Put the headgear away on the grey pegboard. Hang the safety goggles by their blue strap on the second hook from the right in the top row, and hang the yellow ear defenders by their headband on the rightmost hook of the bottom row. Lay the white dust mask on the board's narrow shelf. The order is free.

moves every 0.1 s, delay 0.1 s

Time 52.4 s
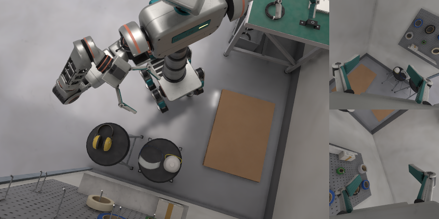C578 R485710310574551456558486581144e393747325 L635709392502545411402485490144e668742496

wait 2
R501500500
R503501500501499499500
R505502500502499499500
R508504500504498499500
R510505500505498498500
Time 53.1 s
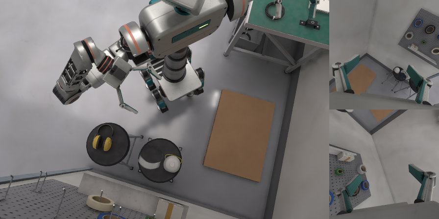C578 R486710310575551457557485581144e393747325 L635709392502545411402485490144e668742496

R513506500506497498500
R515507501507497497500
R516507502508496497500
R518508502509496496500
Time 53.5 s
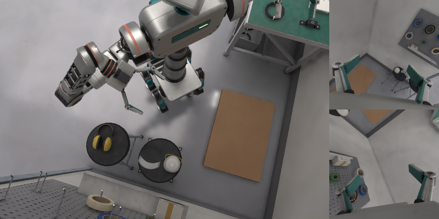C578 R491712310577552464554477581144e395749322 L635709392502545411402485490144e668742496

R520509503510495496500
R522511503512495495500
R523512504514494495500
R524512505515494494500
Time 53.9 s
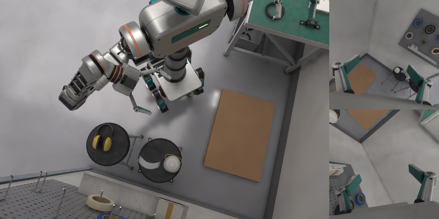C578 R498716311582552475547464580144e398752319 L635709392502545411402485490144e668742496

R524511506517494493500e511515491
R525512507518494493500e511518491
R525512507520494493500e510520492
R525512508522494492500
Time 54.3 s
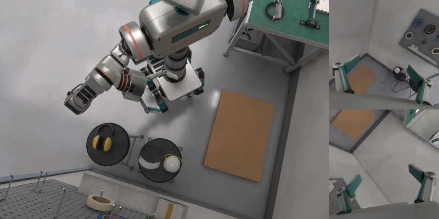C578 R506720313587549492538444574144e402757315 L635709392502545411402485490144e668742496

R524511508524495492500
R523510509526495491500e514531493
R521510508528495491500e513532496
R520509507530495491500e513535498
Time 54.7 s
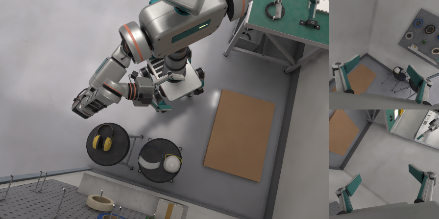C578 R515724316591539511527422556144e407766312 L635709392502545411402485490144e668742496

R518507505532495491500e513537500
R516506504534495491500e512539503
R514505501536496490500e511541507
R511504498537496490500e510543510
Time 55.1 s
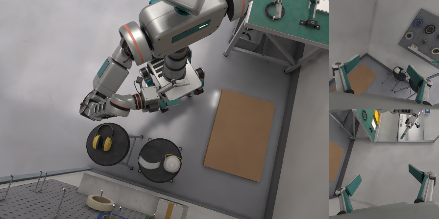C578 R522726318594518530514402516144e412782312 L635709392502545411402485490144e668742496

R508504494539497490500e510545514
R505504489541497491500e509545518
R502505484542497491500e507546523
R498506479543498490500e506545527
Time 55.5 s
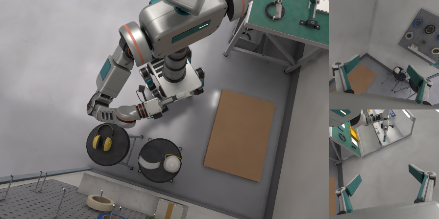C578 R524727316593494536504404474144e415794316 L635709392502545411402485490144e668742496

R495510474545498490500e504545532
R491513469546499490500
R487518464547499490500
R483523460547500489500
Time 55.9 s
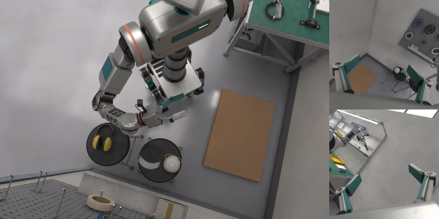C578 R522731306590466527496432427144e416810327 L635709392502545411402485490144e668742496

R479530456547500489500
R475536454548501488500
R470544453548502488500
R466552454548503487500
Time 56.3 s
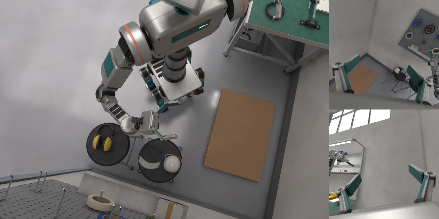C578 R514742291584446500490485402144e416823343 L635709392502545411402485490144e668742496

R461559455547504486500
R457567458547506486500
R452574463546507485500
R447580468545509485500
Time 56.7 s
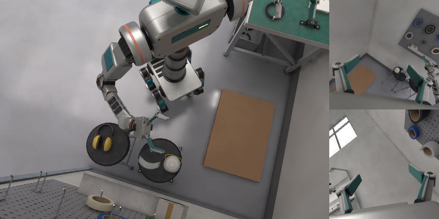C578 R500763275574444463488543411144e414831365 L635709392502545411402485490144e668742496

R442586473544511485500
R436593477543515487500
R428602480542519491500
R425608484540523498500
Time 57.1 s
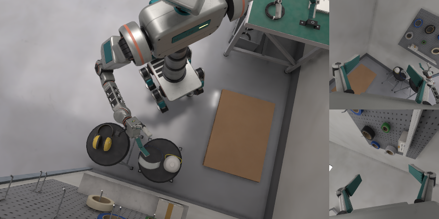C578 R479793265558463427489585448144e410831388 L635709392502545411402485490144e668742496

R427606487536524506500
R433599490531522514500
R440590493527518521500e477479504
R447582496525513526500e477480495
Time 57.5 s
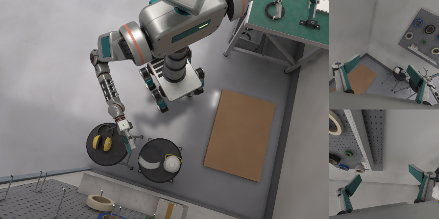C578 R454830261536502407474596492144e404824401 L635709392502545411402485490144e668742496

R452575500524509528500e478482489
R456569505524506529500e479483486
R458563509523503529500e480483484
R459557513523500528500e482483483
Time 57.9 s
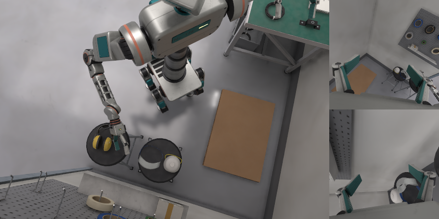C578 R435859262517541410441577524144e395816398 L635709392502545411402485490144e668742496

R460552516523498526500e483482482
R462546519523497525500e484483483
R464541521522495524500e485484483
R465535523521494522500e487485484
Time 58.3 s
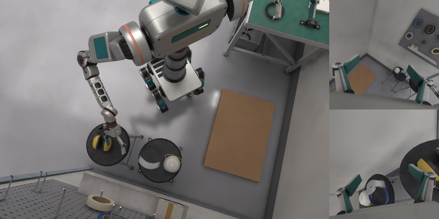C578 R423875267504564423422550537144e390812393 L635709392502545411402485490144e668742496

R467530523520494520500e488486485
R469525523519494518500e490486485
R472522523518493516500e491488485
R474518522517493515500e492488487
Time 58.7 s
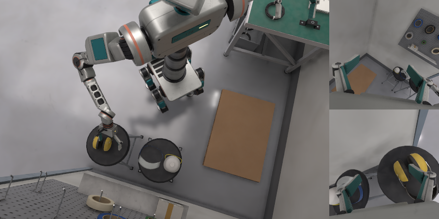C578 R412885275492580440410520539144e386807388 L635709392502545411402485490144e668742496

R476515521516494513500e493490488
R479511519514494511500e494491489
R482509516513495509500e495492490
R484507514511495508500e496493491
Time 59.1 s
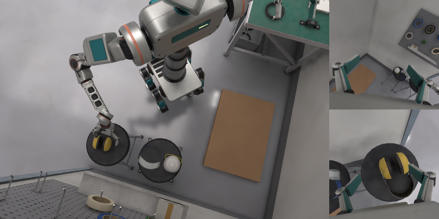C578 R404890282483587454406499533144e384803385 L635709392502545411402485490144e668742496

R486505512509496507500e497494492
R489503510508497506500e498496494
R492502507506498504500
R496501504504498502500
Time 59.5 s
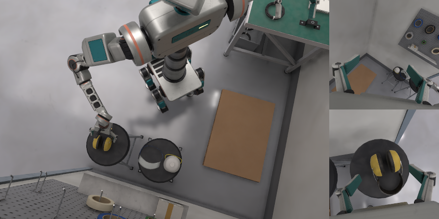C578 R399892286478590463405488528144e382801382 L635709392502545411402485490144e668742496

R498501502502499501500
hold
hold
R496513494
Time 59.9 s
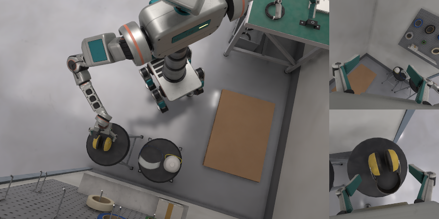C578 R398892287477591465405486526144e382800381 L635709392502545411402485490144e668742496

R493527489500499500500
R490538484
R489540483500499500500
R490537484500499501500
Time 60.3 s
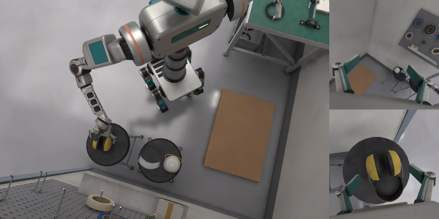C578 R396902283477591465404486526144e384803378 L635709392502545411402485490144e668742496

R491532486
R494526489
R495519492500499500500
R497511495
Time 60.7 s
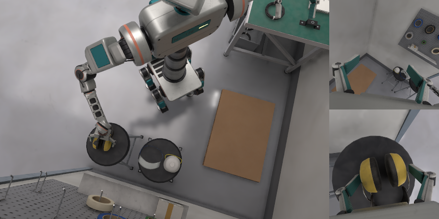C578 R393913278477591465404485525144e389810372 L635709392502545411402485490144e668742496

R499505498
hold
R500500500500500500469
R500500500
hold
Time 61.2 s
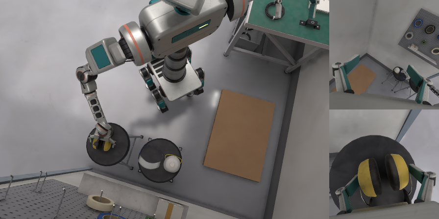C578 R392915277477591465404485524144e391812371 L635709392502545411402485490144e668742496

hold
hold
hold
hold
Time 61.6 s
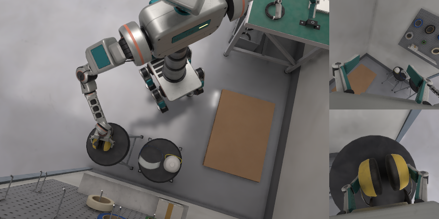C578 R392915277477591465404485524127e391811371 L635709392502545411402485490144e668742496

hold
R500490500
R500479500
R500466499
R500459499
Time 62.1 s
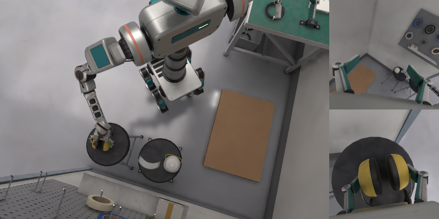C578 R392911277477591465404485524127e390810371 L635709392502545411402485490144e668742496

R500455499500499501500
R500456499501498502500
R501470499
R501485499
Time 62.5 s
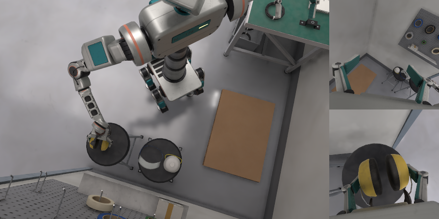C578 R392896277477591465404484523127e383801373 L635709392502545411402485490144e668742496

hold
hold
hold
R503489497502496504500
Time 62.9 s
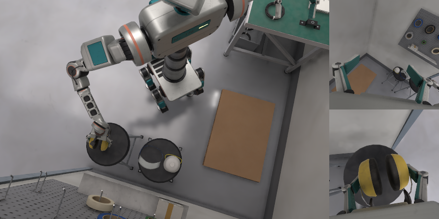C578 R392894277476591466404483522127e382799372 L635709392502545411402485490144e668742496

R506478494504491508500
R510467491506487511500e492476476
R511463491508485513500e492471472
R512460489508484514500e494470469
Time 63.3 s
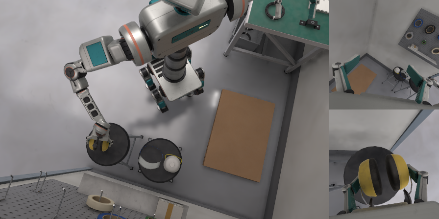C578 R394886275471590467404474511127e381795369 L635709392502545411402485490144e668742496

R511459489508483514500e496469469
R511457489508483514500
R511456489508483514500
R510456490508483514500
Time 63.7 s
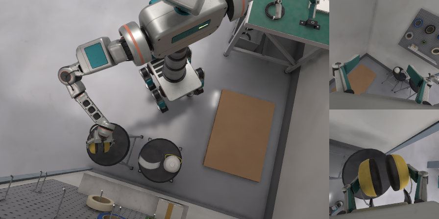C578 R398872271463587468410457488127e379785358 L635709392502545411402485490144e668742496

R509455490508482514500
R508455492508482514500
R507455492508482514500
R506455494507482514500
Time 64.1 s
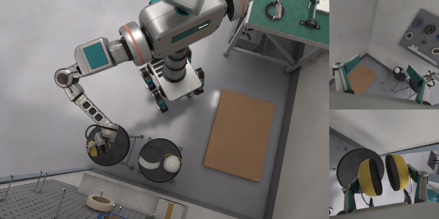C578 R402856268456583467424446465127e379776351 L635709392502545411402485490144e668742496

R505454494507482514500
R504454495507482514500
R503454496507482514500
R502454497506482514500
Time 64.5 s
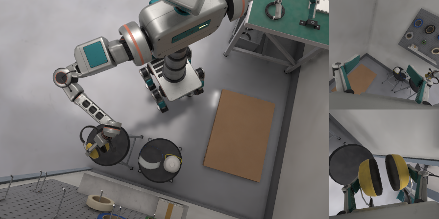C578 R403840266450578463444438445127e379773350 L635709392502545411402485490144e668742496

R501454497506482514500
R499454498505481514500
R498455498505481514500
R497455499505481513500
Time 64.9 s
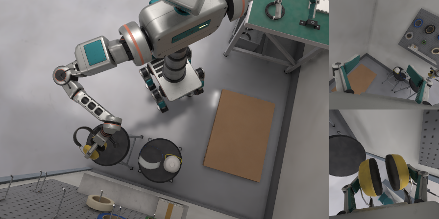C578 R404824265447573456470435430127e378774352 L635709392502545411402485490144e668742496

R496456499505482513500
R495457499505482513500
R494458499504481514500e497507514
R493459500503481514500e497507516
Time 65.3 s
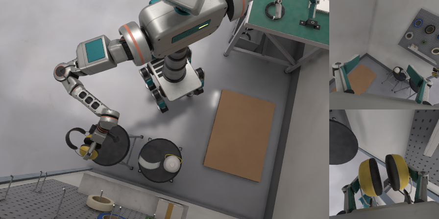C578 R402808265447567448497437422127e377777357 L635709392502545411402485490144e668742496

R492460500503481514500
R491461500502481514500
R490463499502481514500
R489465499501481515500
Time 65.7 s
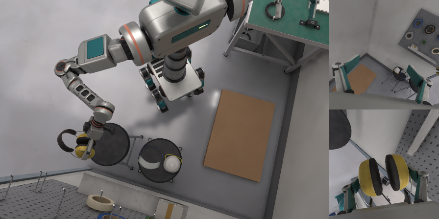C578 R400795265450561438526442423127e376780362 L635709392502545411402485490144e668742496

R488467498501481515500
R488469498500481515500
R487471497500481515500
R487474496499482516500
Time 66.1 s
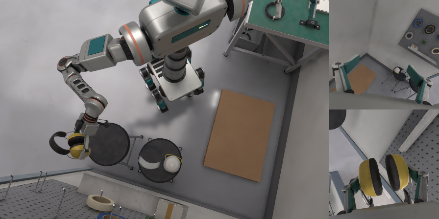C578 R396783264456553428553450431127e376785369 L635709392502545411402485490144e668742496

R487476494498482516500
R487479493497482516500
R487482492496482516500
R487485491496483517500
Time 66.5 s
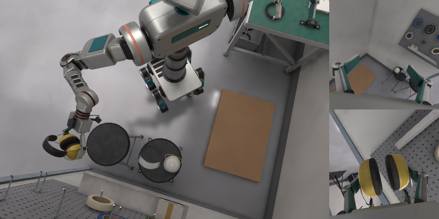C578 R390774261465543417578463449127e378791378 L635709392502545411402485490144e668742496

R488487489495483517500
R488489486495484517500
R489491485494484517500e503506518
R490494483494485516500
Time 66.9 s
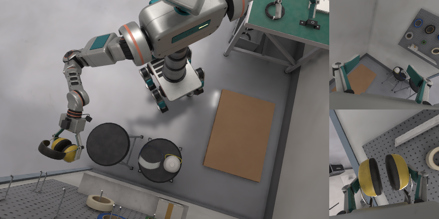C578 R386771257474533409591476465127e379794383 L635709392502545411402485490144e668742496

R491497483494486515500
R493498483495488514500
R494499485495490512500
R497500490
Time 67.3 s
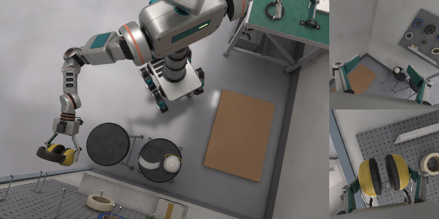C578 R383769251485522404598494483127e379794387 L635709392502545411402485490144e668742496

R499500495498497503500
hold
hold
hold
hold
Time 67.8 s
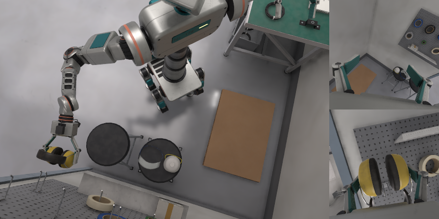C578 R383769249487520403599496486127e379794387 L635709392502545411402485490144e668742496

R497500489
R494499476
R490499462
R489500456500499500500
R488502456
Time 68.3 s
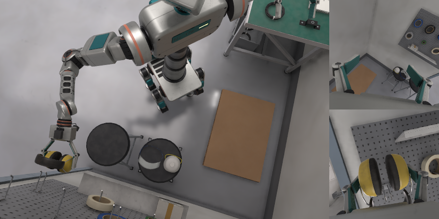C578 R381769242487520403599496486127e378792382 L635709392502545411402485490144e668742496

R488504461
R490512473
R492519485
R494521496
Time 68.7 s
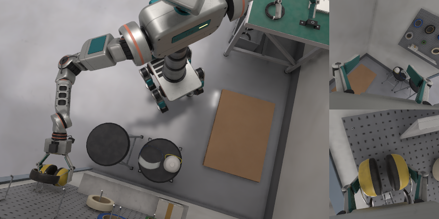C578 R377771228488520403599496487127e377787371 L635709392502545411402485490144e668742496

R496517500
R498511501
hold
hold
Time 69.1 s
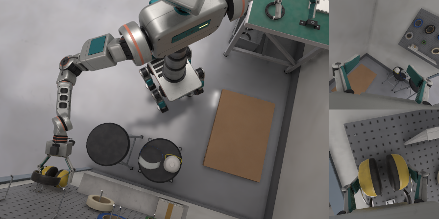C578 R375778227488520403599496487127e377789372 L635709392502545411402485490144e668742496

hold
R500500501500500500516
hold
hold
hold
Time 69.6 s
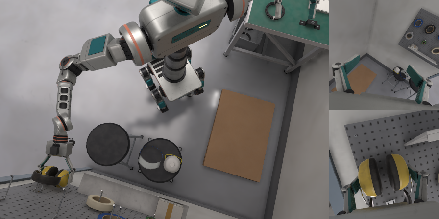C578 R375778227488520403599496487128e377789372 L635709392502545411402485490144e668742496

hold
hold
R500500501
R501498509
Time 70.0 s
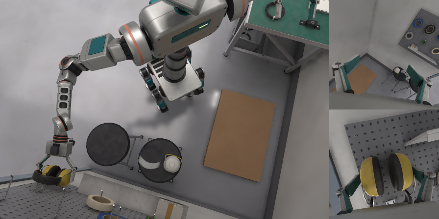C578 R375778227488520403599496487144e377789372 L635709392502545411402485490144e668742496

R502495520
R504493531
R505492540501500500500e502511532
R509495546502501500500e504512536
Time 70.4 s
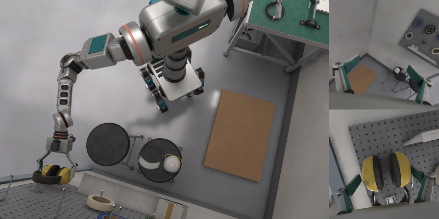C578 R376777233488520403599496487144e377790377 L635709392502545411402485490144e668742496

R512499547503501500500e507516535
R511501534e507513524
R506501517
R502500504501500499500
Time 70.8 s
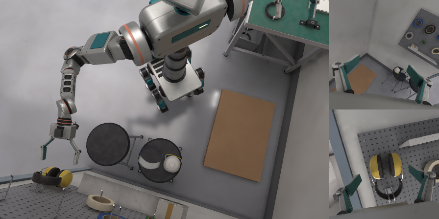C578 R379776249487522403599496485144e379795388 L635709392502545411402485490144e668742496

hold
hold
hold
R500500500
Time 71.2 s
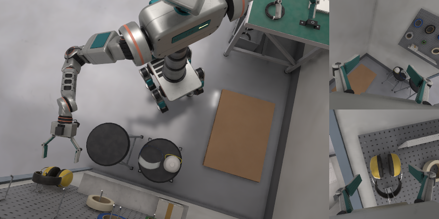C578 R380776250487523404599496485144e380796389 L635709392502545411402485490144e668742496

hold
R507509505502501500500
R520523515506502499500
R533537522509503498485
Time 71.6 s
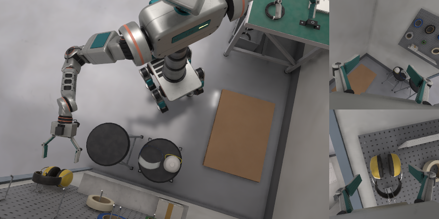C578 R380776250487524404599496485144e380796389 L635709392502545411402485490144e668742496

R539546522511503498500
R540549518511502497471e508513505
R540551514512501497500
R540552512512501497487
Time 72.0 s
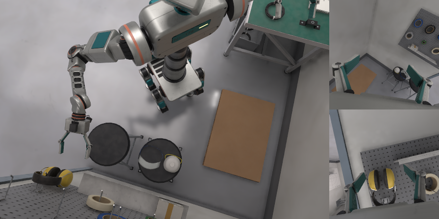C578 R392791257484535408598496481115e382800393 L635709392502545411402485490144e668742496

R541552511512501498500
R541553510512501498485e504510491
R540553510512500497500e506511488
R540553510512500497485
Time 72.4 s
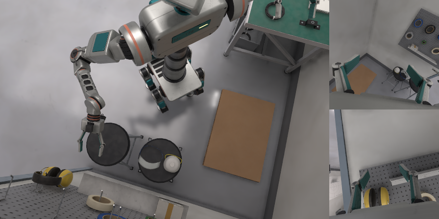C578 R407809261483547414598496479089e384804391 L635709392502545411402485490144e668742496

R540552510512500497500
R541552510512501498485
R541552510512501497500
R541552511512500497485e512515479
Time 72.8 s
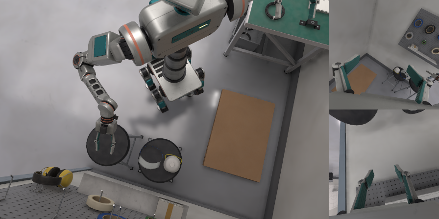C578 R421828265485559421597496478062e387808386 L635709392502545411402485490144e668742496

R540552512512500497500e515518480
R541552512512500497500e519521480
R541552511512501498500e522523479
R541552510512501498500e525524480
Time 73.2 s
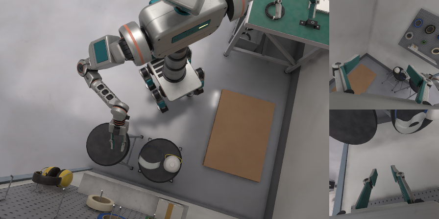C578 R435846269486570430597496476047e392814379 L635709392502545411402485490144e668742496

R540552510513501498500e528526482
R540552510513500497500e531526484
R539553509513501497500e533526486
R536553507512501497500e533524486
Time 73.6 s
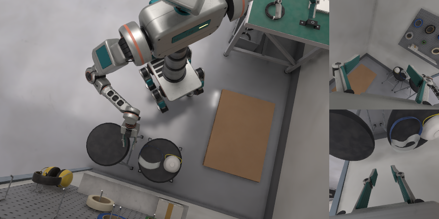C578 R449865272486580442597498474047e402823372 L635709392502545411402485490144e668742496

R532552504512501498500e532521486
R526548501511501498500e529516486
R519543499510501498500e525512486
R512533498508501498500
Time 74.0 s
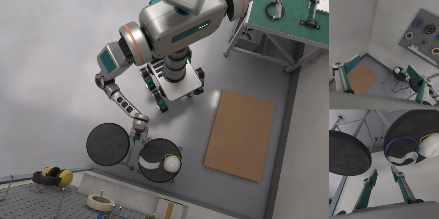C578 R461883274487588454596499472047e413831367 L635709392502545411402485490144e668742496

R506519499
hold
hold
hold
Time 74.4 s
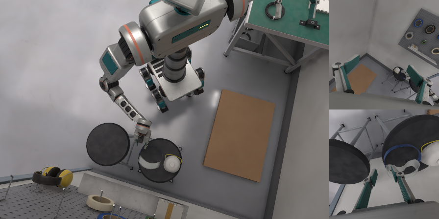C578 R464892274488591461596500471047e418833364 L635709392502545411402485490144e668742496

hold
R498513494
R497527488500501500500
R495538484
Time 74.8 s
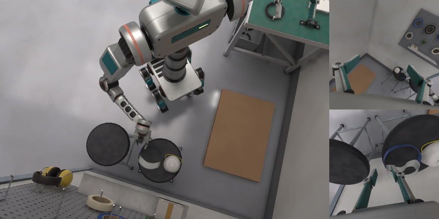C578 R464894273488591461596500471047e418833364 L635709392502545411402485490144e668742496

R495540483500501500500
R496537484
R496532486499501500500
R498525489
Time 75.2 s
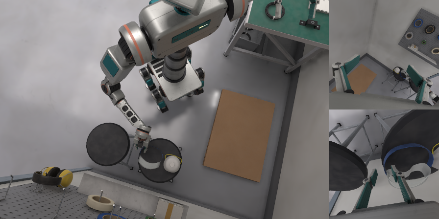C578 R462907267488591461595500470047e421833360 L635709392502545411402485490144e668742496

R498519492
R499511495
hold
hold
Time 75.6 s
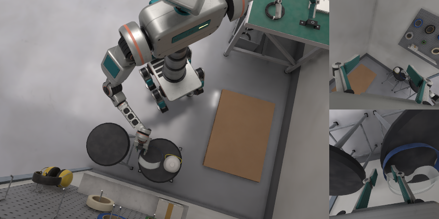C578 R462914264487591461595500469047e423834357 L635709392502545411402485490144e668742496

R499500500500500500460
R499500500500500500460
R500501500500501500460
R500501500500501500466
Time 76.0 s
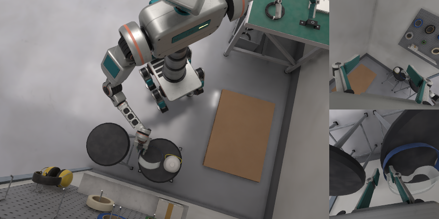C578 R461914264487591461595500469021e423834357 L635709392502545411402485490144e668742496

hold
hold
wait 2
R500489500e499500503
R500477500e496499504
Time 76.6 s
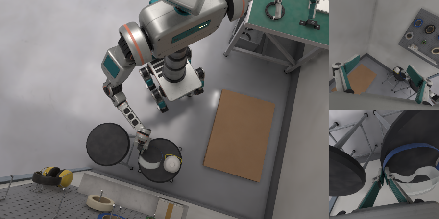C578 R461914264487591461595500469004e424834357 L635709392502545411402485490144e668742496

R500464500e493497503
R500458500e491496502
R500454500500501499500e492496501
R501456500499502498500
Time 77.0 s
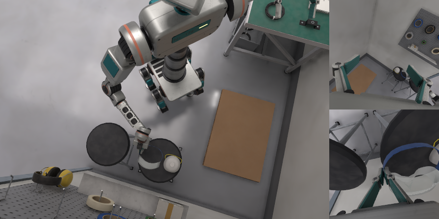C578 R461904264487591461595500469004e422833358 L635709392502545411402485490144e668742496

R501469500499503498500
hold
hold
hold
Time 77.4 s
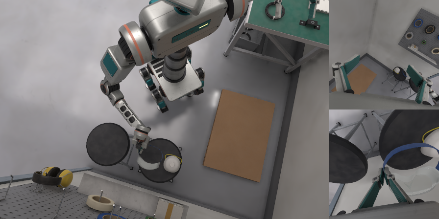C578 R462892264488591460594498466004e420832358 L635709392502545411402485490144e668742496

hold
R504485500498504496500
R508471500496508492500
R511456499494513488500
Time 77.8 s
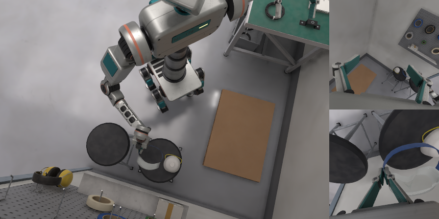C578 R462890264489591459593495464004e420833359 L635709392502545411402485490144e668742496

R513450499493515487500e511509509
R514446498492516486500e517511508
R515444498492516486500
R515443498491517486500
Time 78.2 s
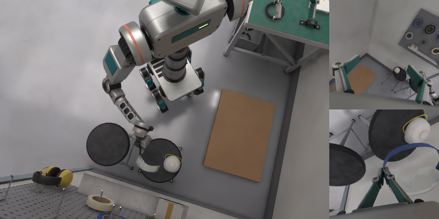C578 R467872264496588453583477449004e425836362 L635709392502545411402485490144e668742496

R515443499491517486500
R515444499491518486500e533512498
R514444498491517486500e539512495
R514444497491518486500e544510491
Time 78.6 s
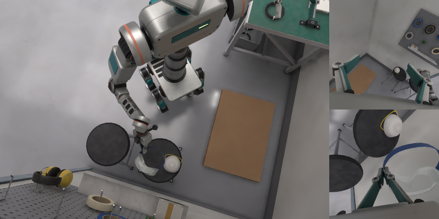C578 R471854263500584445568460438004e431839362 L635709392502545411402485490144e668742496

R513444497491517486500e546507488
R513444497491517486500
R511444496491517487500
R510444496491518487500
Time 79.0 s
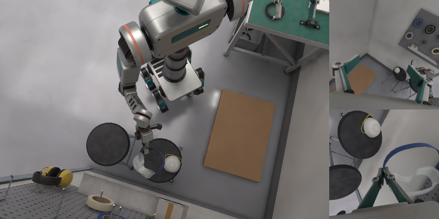C578 R476834262502577437545443432004e447842359 L635709392502545411402485490144e668742496

R509444495491518486500
R508444495490517486500
R506444494490517486500
R504444494490517486500
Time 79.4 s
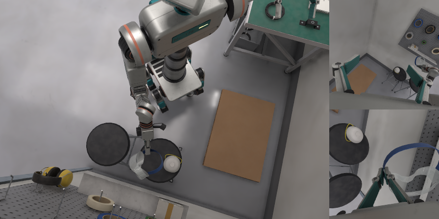C578 R479815261500570428519430431004e467840351 L635709392502545411402485490144e668742496

R502443493490517486500
R500444493490516485500
R498444493490516485500
R495444492490515484500
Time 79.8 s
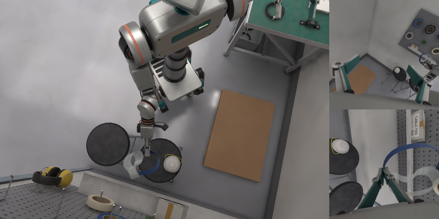C578 R480795259497561421492421439004e484833342 L635709392502545411402485490144e668742496

R493444492491515484500
R491444492491515484500
R490444492490515484500e520464470
R487445493490514484500e514464470
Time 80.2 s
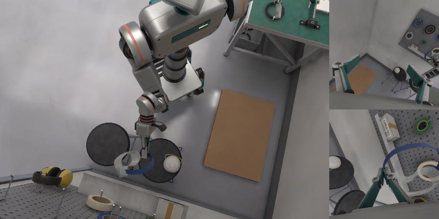C578 R478775256493554416466420451004e497821331 L635709392502545411402485490144e668742496

R485445493490513483500e511462471
R483446493490513482500
R483446493490513482500
R481446494490512482500
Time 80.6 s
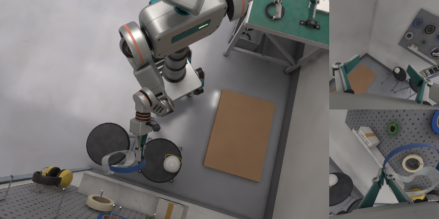C578 R473756253489546412442425468004e503807321 L635709392502545411402485490144e668742496

R480447494491512482500
R479448494491511481500
R479449494491511481500e499458479
R478450495490511481500e495460481
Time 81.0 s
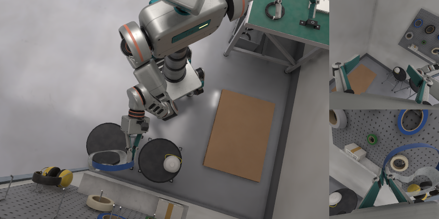C578 R466737251486539409423438485004e506790312 L635709392502545411402485490144e668742496

R477452495490511481500e493461483
R478454494491511480500e493462485
R479456494491510480500
R479458492491510480500
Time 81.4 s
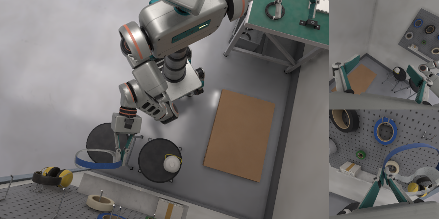C578 R458720249483533407409459502004e505775306 L635709392502545411402485490144e668742496

R479462490491510481500
R481467487491510481500
R483472485491509483500
R486479483492508485500
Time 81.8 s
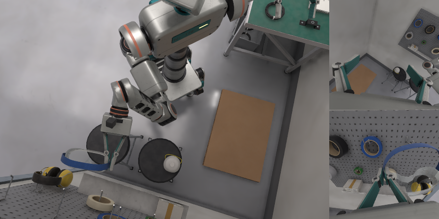C578 R451706245479529407403483516004e502763303 L635709392502545411402485490144e668742496

R488485484494506487500
R492492489496504492500
hold
hold
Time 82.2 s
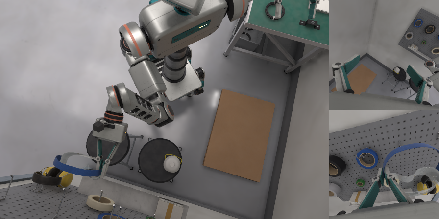C578 R447700240476526406403501525004e498760301 L635709392502545411402485490144e668742496

hold
R496500488
R492500475
R487502461e472506490
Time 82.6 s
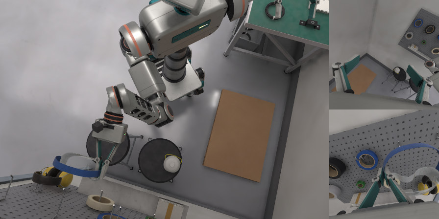C578 R446700239476525406403502525004e497760300 L635709392502545411402485490144e668742496

R486503455
R485504455
R486506459
R489513471
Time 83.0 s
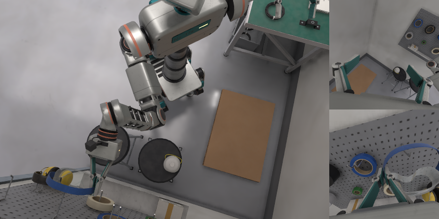C578 R442701224476526406403502525004e488762297 L635709392502545411402485490144e668742495

R493520483
R496522493
R498519498
R499511500
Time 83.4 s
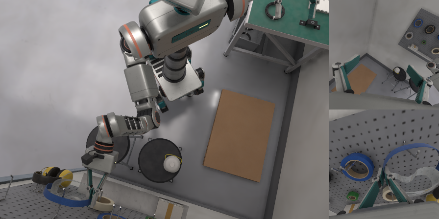C578 R438707216476525406403502525004e483768296 L635709392502545411402485490144e668742496

R500505501
hold
hold
hold
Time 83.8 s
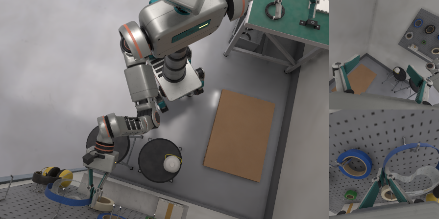C578 R438709216476525406403501525004e482770297 L635709392502545411402485490144e668742496

R501502499500501499526
hold
hold
hold
hold
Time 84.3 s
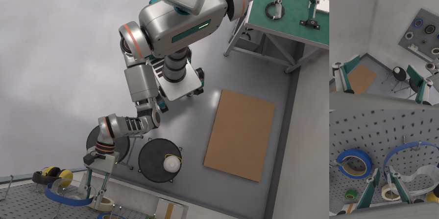C578 R438710216475525406403502526032e483771297 L635709392502545411402485490144e668742496

hold
R501499505
R504497514
R507493526
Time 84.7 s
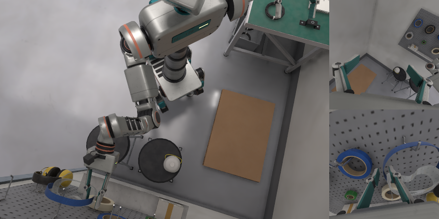C578 R438710216475525406403502526032e483770297 L635709392502545411402485490144e668742496

R510490536
R513492544501500501500e525492506
R517498549502500503500e529495509
R516503542502500504500e525501509
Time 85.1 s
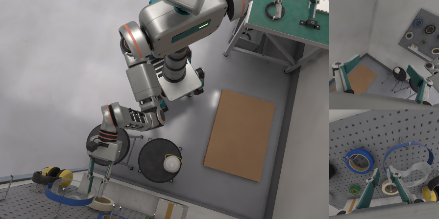C578 R441707228475525406403502526032e490768298 L635709392502545411402485490144e668742496

R511503526e515501506
hold
hold
hold
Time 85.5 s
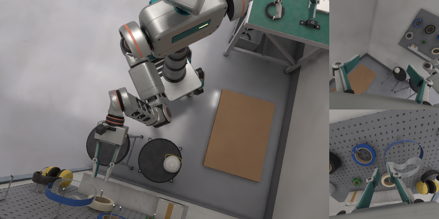C578 R446708239474525407403498526032e496769301 L635709392502545411402485490144e668742496

hold
hold
R511519508501500503500
R521539515503500507505
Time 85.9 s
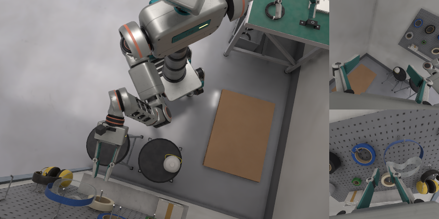C578 R446708239474525407403498526032e496769301 L635709392502545411402485490144e668742496

R528556518504500509500
R528560515504500508517e507566526
R525563509504499507500
R524564506504498506514
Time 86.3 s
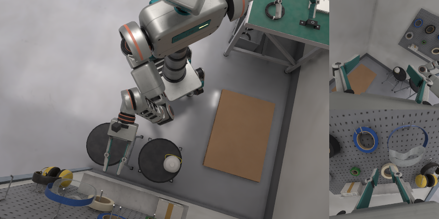C578 R454723244472526407404489526047e500786307 L635709392502545411402485490144e668742496

R523565504504497506500
R523565504504497505512e488562541
R522566503505496505500e483558543
R521566503505495504513e481553545
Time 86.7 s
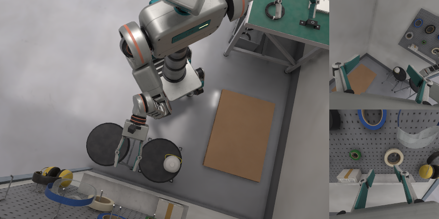C578 R462746246473528408405480522072e498810320 L635709392502545411402485490144e668742496

R521566503505495504500e480548547
R521566503505494503513e479544548
R521565503506494502500e478538547
R520566504506494501513e478533547
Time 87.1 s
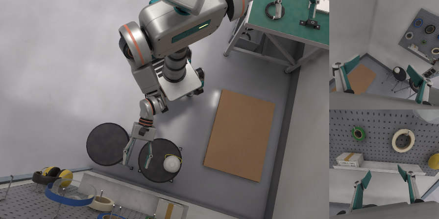C578 R470769247476531408405474516096e490828337 L635709392502545411402485490144e668742496

R520566505507493501500e478528546
R521567506507493501513e478525545
R521566506508493500500e479520542
R521566507508493499513
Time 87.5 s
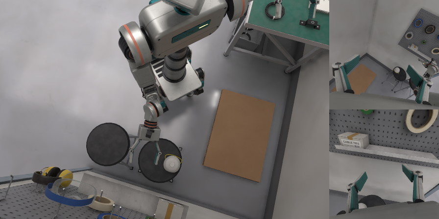C578 R477792248483538409404472506120e482839353 L635709392502545411402485490144e668742496

R521566507509492499500
R521566508509492498511
R522566508510493498500
R522565509510493497500e485506527
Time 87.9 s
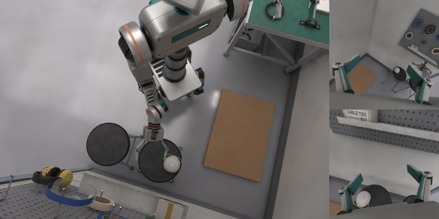C578 R484816251491547412404473495143e475844367 L635709392502545411402485490144e668742496

R522565510510493497500e485505523
R522565510511493497500e485504519
R523566510511493496500
R523565509511494496500
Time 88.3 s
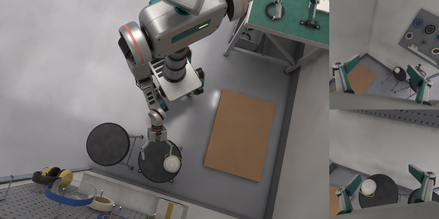C578 R492839254499558418404477485144e470846376 L635709392502545411402485490144e668742496

R523566508512494496500
R523565507512494496500
R523565506513494495500
R522565505513494495500
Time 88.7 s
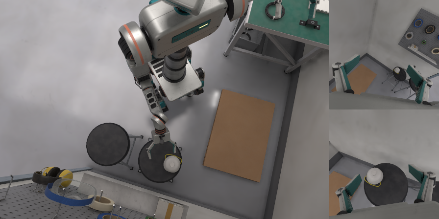C578 R501862257508568427404484475144e468846379 L635709392502545411402485490144e668742496

R521562502512494495500
R519558499512495496500
R517550495511496496500
R514541494509496496500
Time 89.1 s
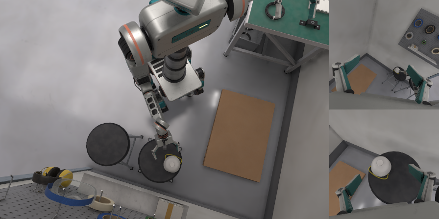C578 R508885258516578439406494467144e468846376 L635709392502545411402485490144e668742496

R508526495506497497500
R503513498
hold
hold
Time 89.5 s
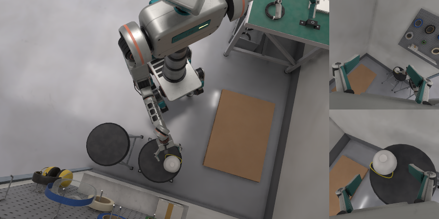C578 R512896256521582447407500464144e468845370 L635709392502545411402485490144e668742496

hold
R503511492
R506523484
R508533478
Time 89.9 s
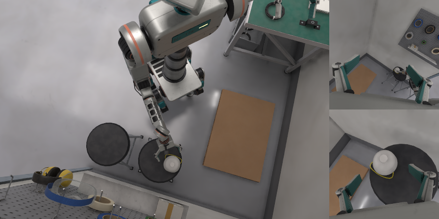C578 R512898255521582447407500463144e468845369 L635709392502545411402485490144e668742496

R508535477500499500500
R507533479
R506528482
R506522485
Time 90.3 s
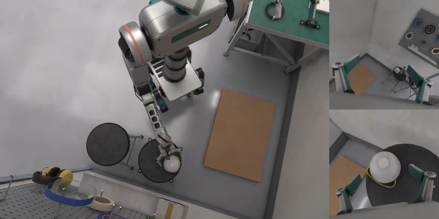C578 R515910247521582447407500463144e469843360 L635709392502545411402485490144e668742496

R504517488
R503510493
hold
hold
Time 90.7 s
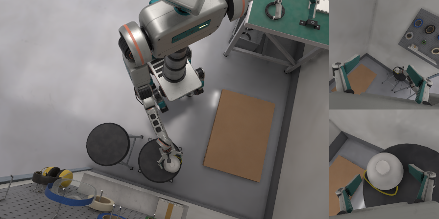C578 R516915243521582447407500463144e471841353 L635709392502545411402485490144e668742496

R500500500500500500460
R500500500500500500460
R500501500500500500460
R500500500500500500460
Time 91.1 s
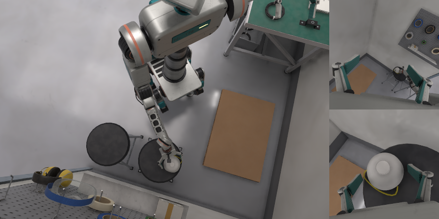C578 R517915243521582447407500463129e471841353 L635709392502545411402485490144e668742496

R500500500500500500471
hold
hold
hold
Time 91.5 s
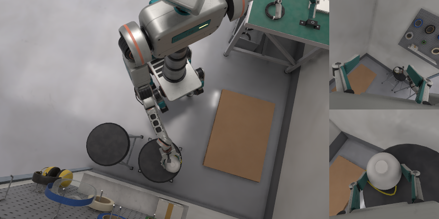C578 R516915243521582447407500463103e471841353 L635709392502545411402485490144e668742496

hold
hold
hold
hold
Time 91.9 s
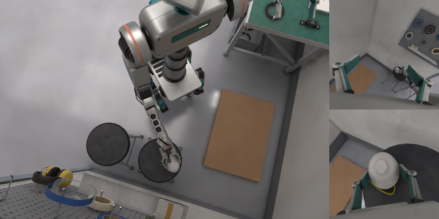C578 R517915243521582447407500463092e471841353 L635709392502545411402485490144e668742496

hold
hold
R500490500
R500478500500500500497
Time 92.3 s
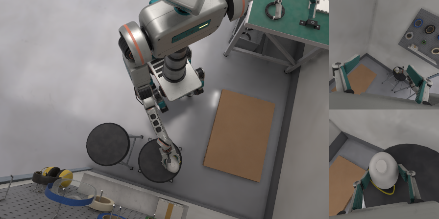C578 R516915243521582447407500463089e471841353 L635709392502545411402485490144e668742496

R500463499
R499456500500499499500
R498453500499499498500
R497455500499499498500
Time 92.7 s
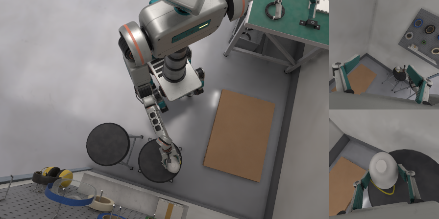C578 R516903243522582447407501462088e471841356 L635709392502545411402485490144e668742496

R498469499499499498500
R499484499
hold
hold
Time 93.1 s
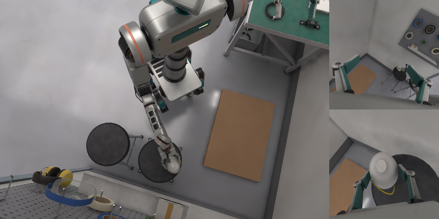C578 R516893243524581446408502461088e470842357 L635709392502545411402485490144e668742496

hold
R491487501498498497500
R482473502497496494500
R473459504495495491500e464505510
R471452505495494489500e460503508
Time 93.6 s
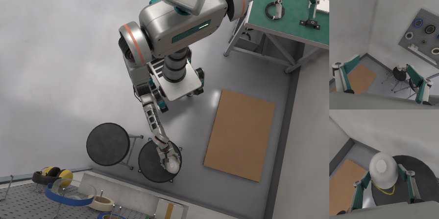C578 R513889243528579445409504459088e467843359 L635709392502545411402485490144e668742496

R469447505496494489500e460501505
R468444504497494489500e463497500
R469442504499495490500e466495494
R471441504500496492500e469492489
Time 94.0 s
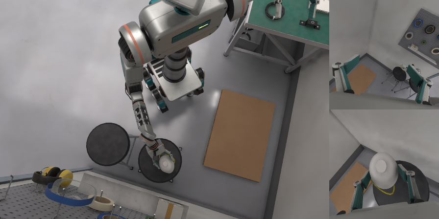C578 R503871245541572444413513453088e454843361 L635709392502545411402485490144e668742496

R473440503502497494500e472490482
R475439502503498496500e473487476
R476438501505500497500e473483469
R477438500506501499500e472479465
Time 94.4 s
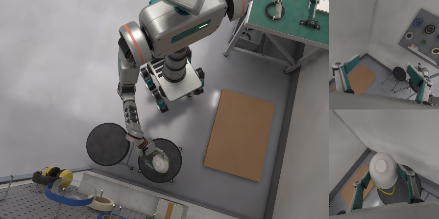C578 R493850246549569446416520450088e443840356 L635709392502545411402485490144e668742496

R478437499506503501500e472473459
R480437498507505503500e470467455
R482436497507507504500e468459451
R483435495508509505500e466450448
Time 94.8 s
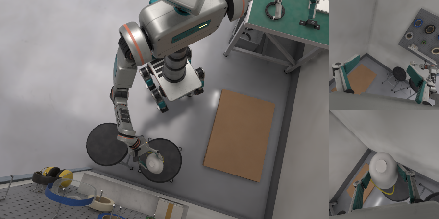C578 R485828247547572449414523454088e434832344 L635709392502545411402485490144e668742496

R485435493508510507500e465440447
R486435492507511508500e467430447
R487436489507513509500e472422449
R487438486506514510500e479418454
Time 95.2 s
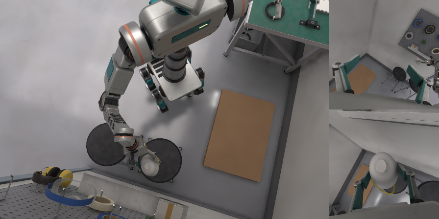C578 R480806245535580451408520466088e422813325 L635709392502545411402485490144e668742496

R488442482506515510500e491421459
R488449479505515509500e502430466
R489461477505514508500e509443473
R490473478504512507500e509456481
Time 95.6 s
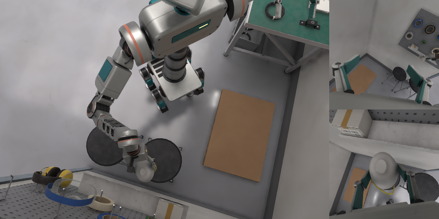C578 R476785239516587453402509485088e418785310 L635709392502545411402485490144e668742496

R494485485502508504500e506473489
R497493492
hold
hold
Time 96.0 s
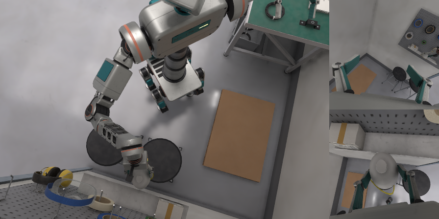C578 R473778233505590456400503497088e420773305 L635709392502545411402485490144e668742496

hold
R497501489e502499499
R492502477e507498496
R487503465e514500493
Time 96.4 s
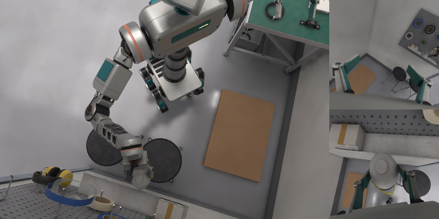C578 R473778232505589455400504496088e420773305 L635709392502545411402485490144e668742496

R486503459
R486504458
R487505461
R489510468
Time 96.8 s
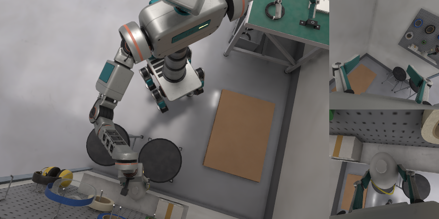C578 R468779219505590456400504496088e427773302 L635709392502545411402485490144e668742496

R491514476
R494516485
R497515491
hold
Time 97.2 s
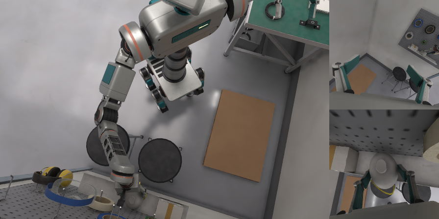C578 R465783209505590456400504496088e431774300 L635709392502545411402485490144e668742496

R500504499
R500501500
hold
hold
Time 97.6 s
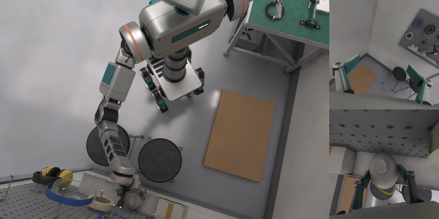C578 R465786208505589455400504496088e431775300 L635709392502545411402485490144e668742496

R500501500500500501540
R500501500500500501540
R500500500500500501540
R500500500500500500536
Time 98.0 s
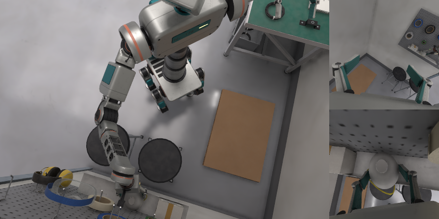C578 R464786208505589455400503496106e431775300 L635709392502545411402485490144e668742496

hold
R500500500
R500495502
R500487506
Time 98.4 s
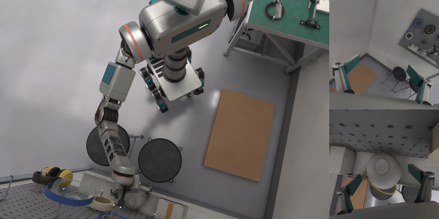C578 R464786208505589455400503496142e431775300 L635709392502545411402485490144e668742496

R500477512
R500470518
R503471528
R508478540
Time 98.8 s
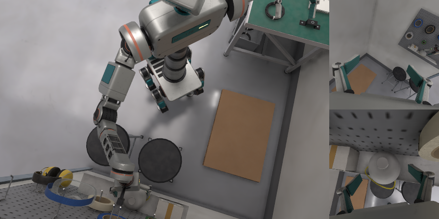C578 R465779212505589455400503496142e430773300 L635709392502545411402485490144e668742496

R513487549
R515494552
R515499550
R514501545
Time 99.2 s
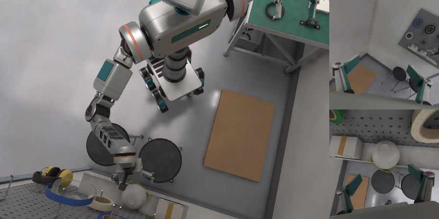C578 R468773227504588454400503497142e420769304 L635709392502545411402485490144e668742496

R510502534
R506501519
hold
hold
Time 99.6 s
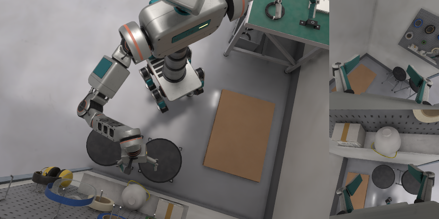C578 R472773240504589454400503497142e413766307 L635709392502545411402485490144e668742496

R500501500
hold
hold
hold
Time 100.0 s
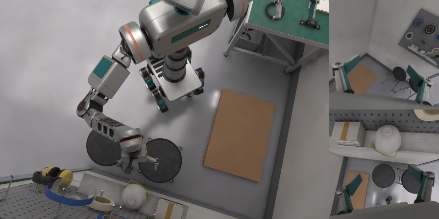C578 R472773240504589455400503497142e413766307 L635709392502545411402485490144e668742496

hold
hold
hold
hold
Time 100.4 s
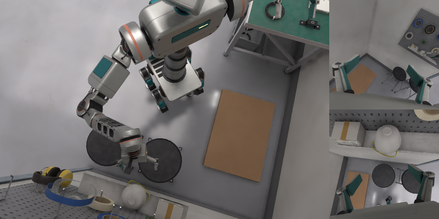C578 R472774240505589455400503496142e413766307 L635709392502545411402485490144e668742496

hold
hold
hold
hold
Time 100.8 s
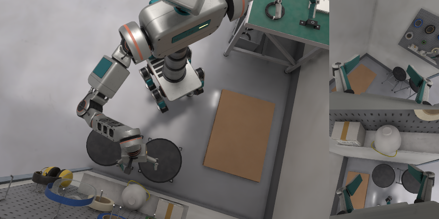C578 R472773240505589455400503496142e413766307 L635709392502545411402485490144e668742496

done
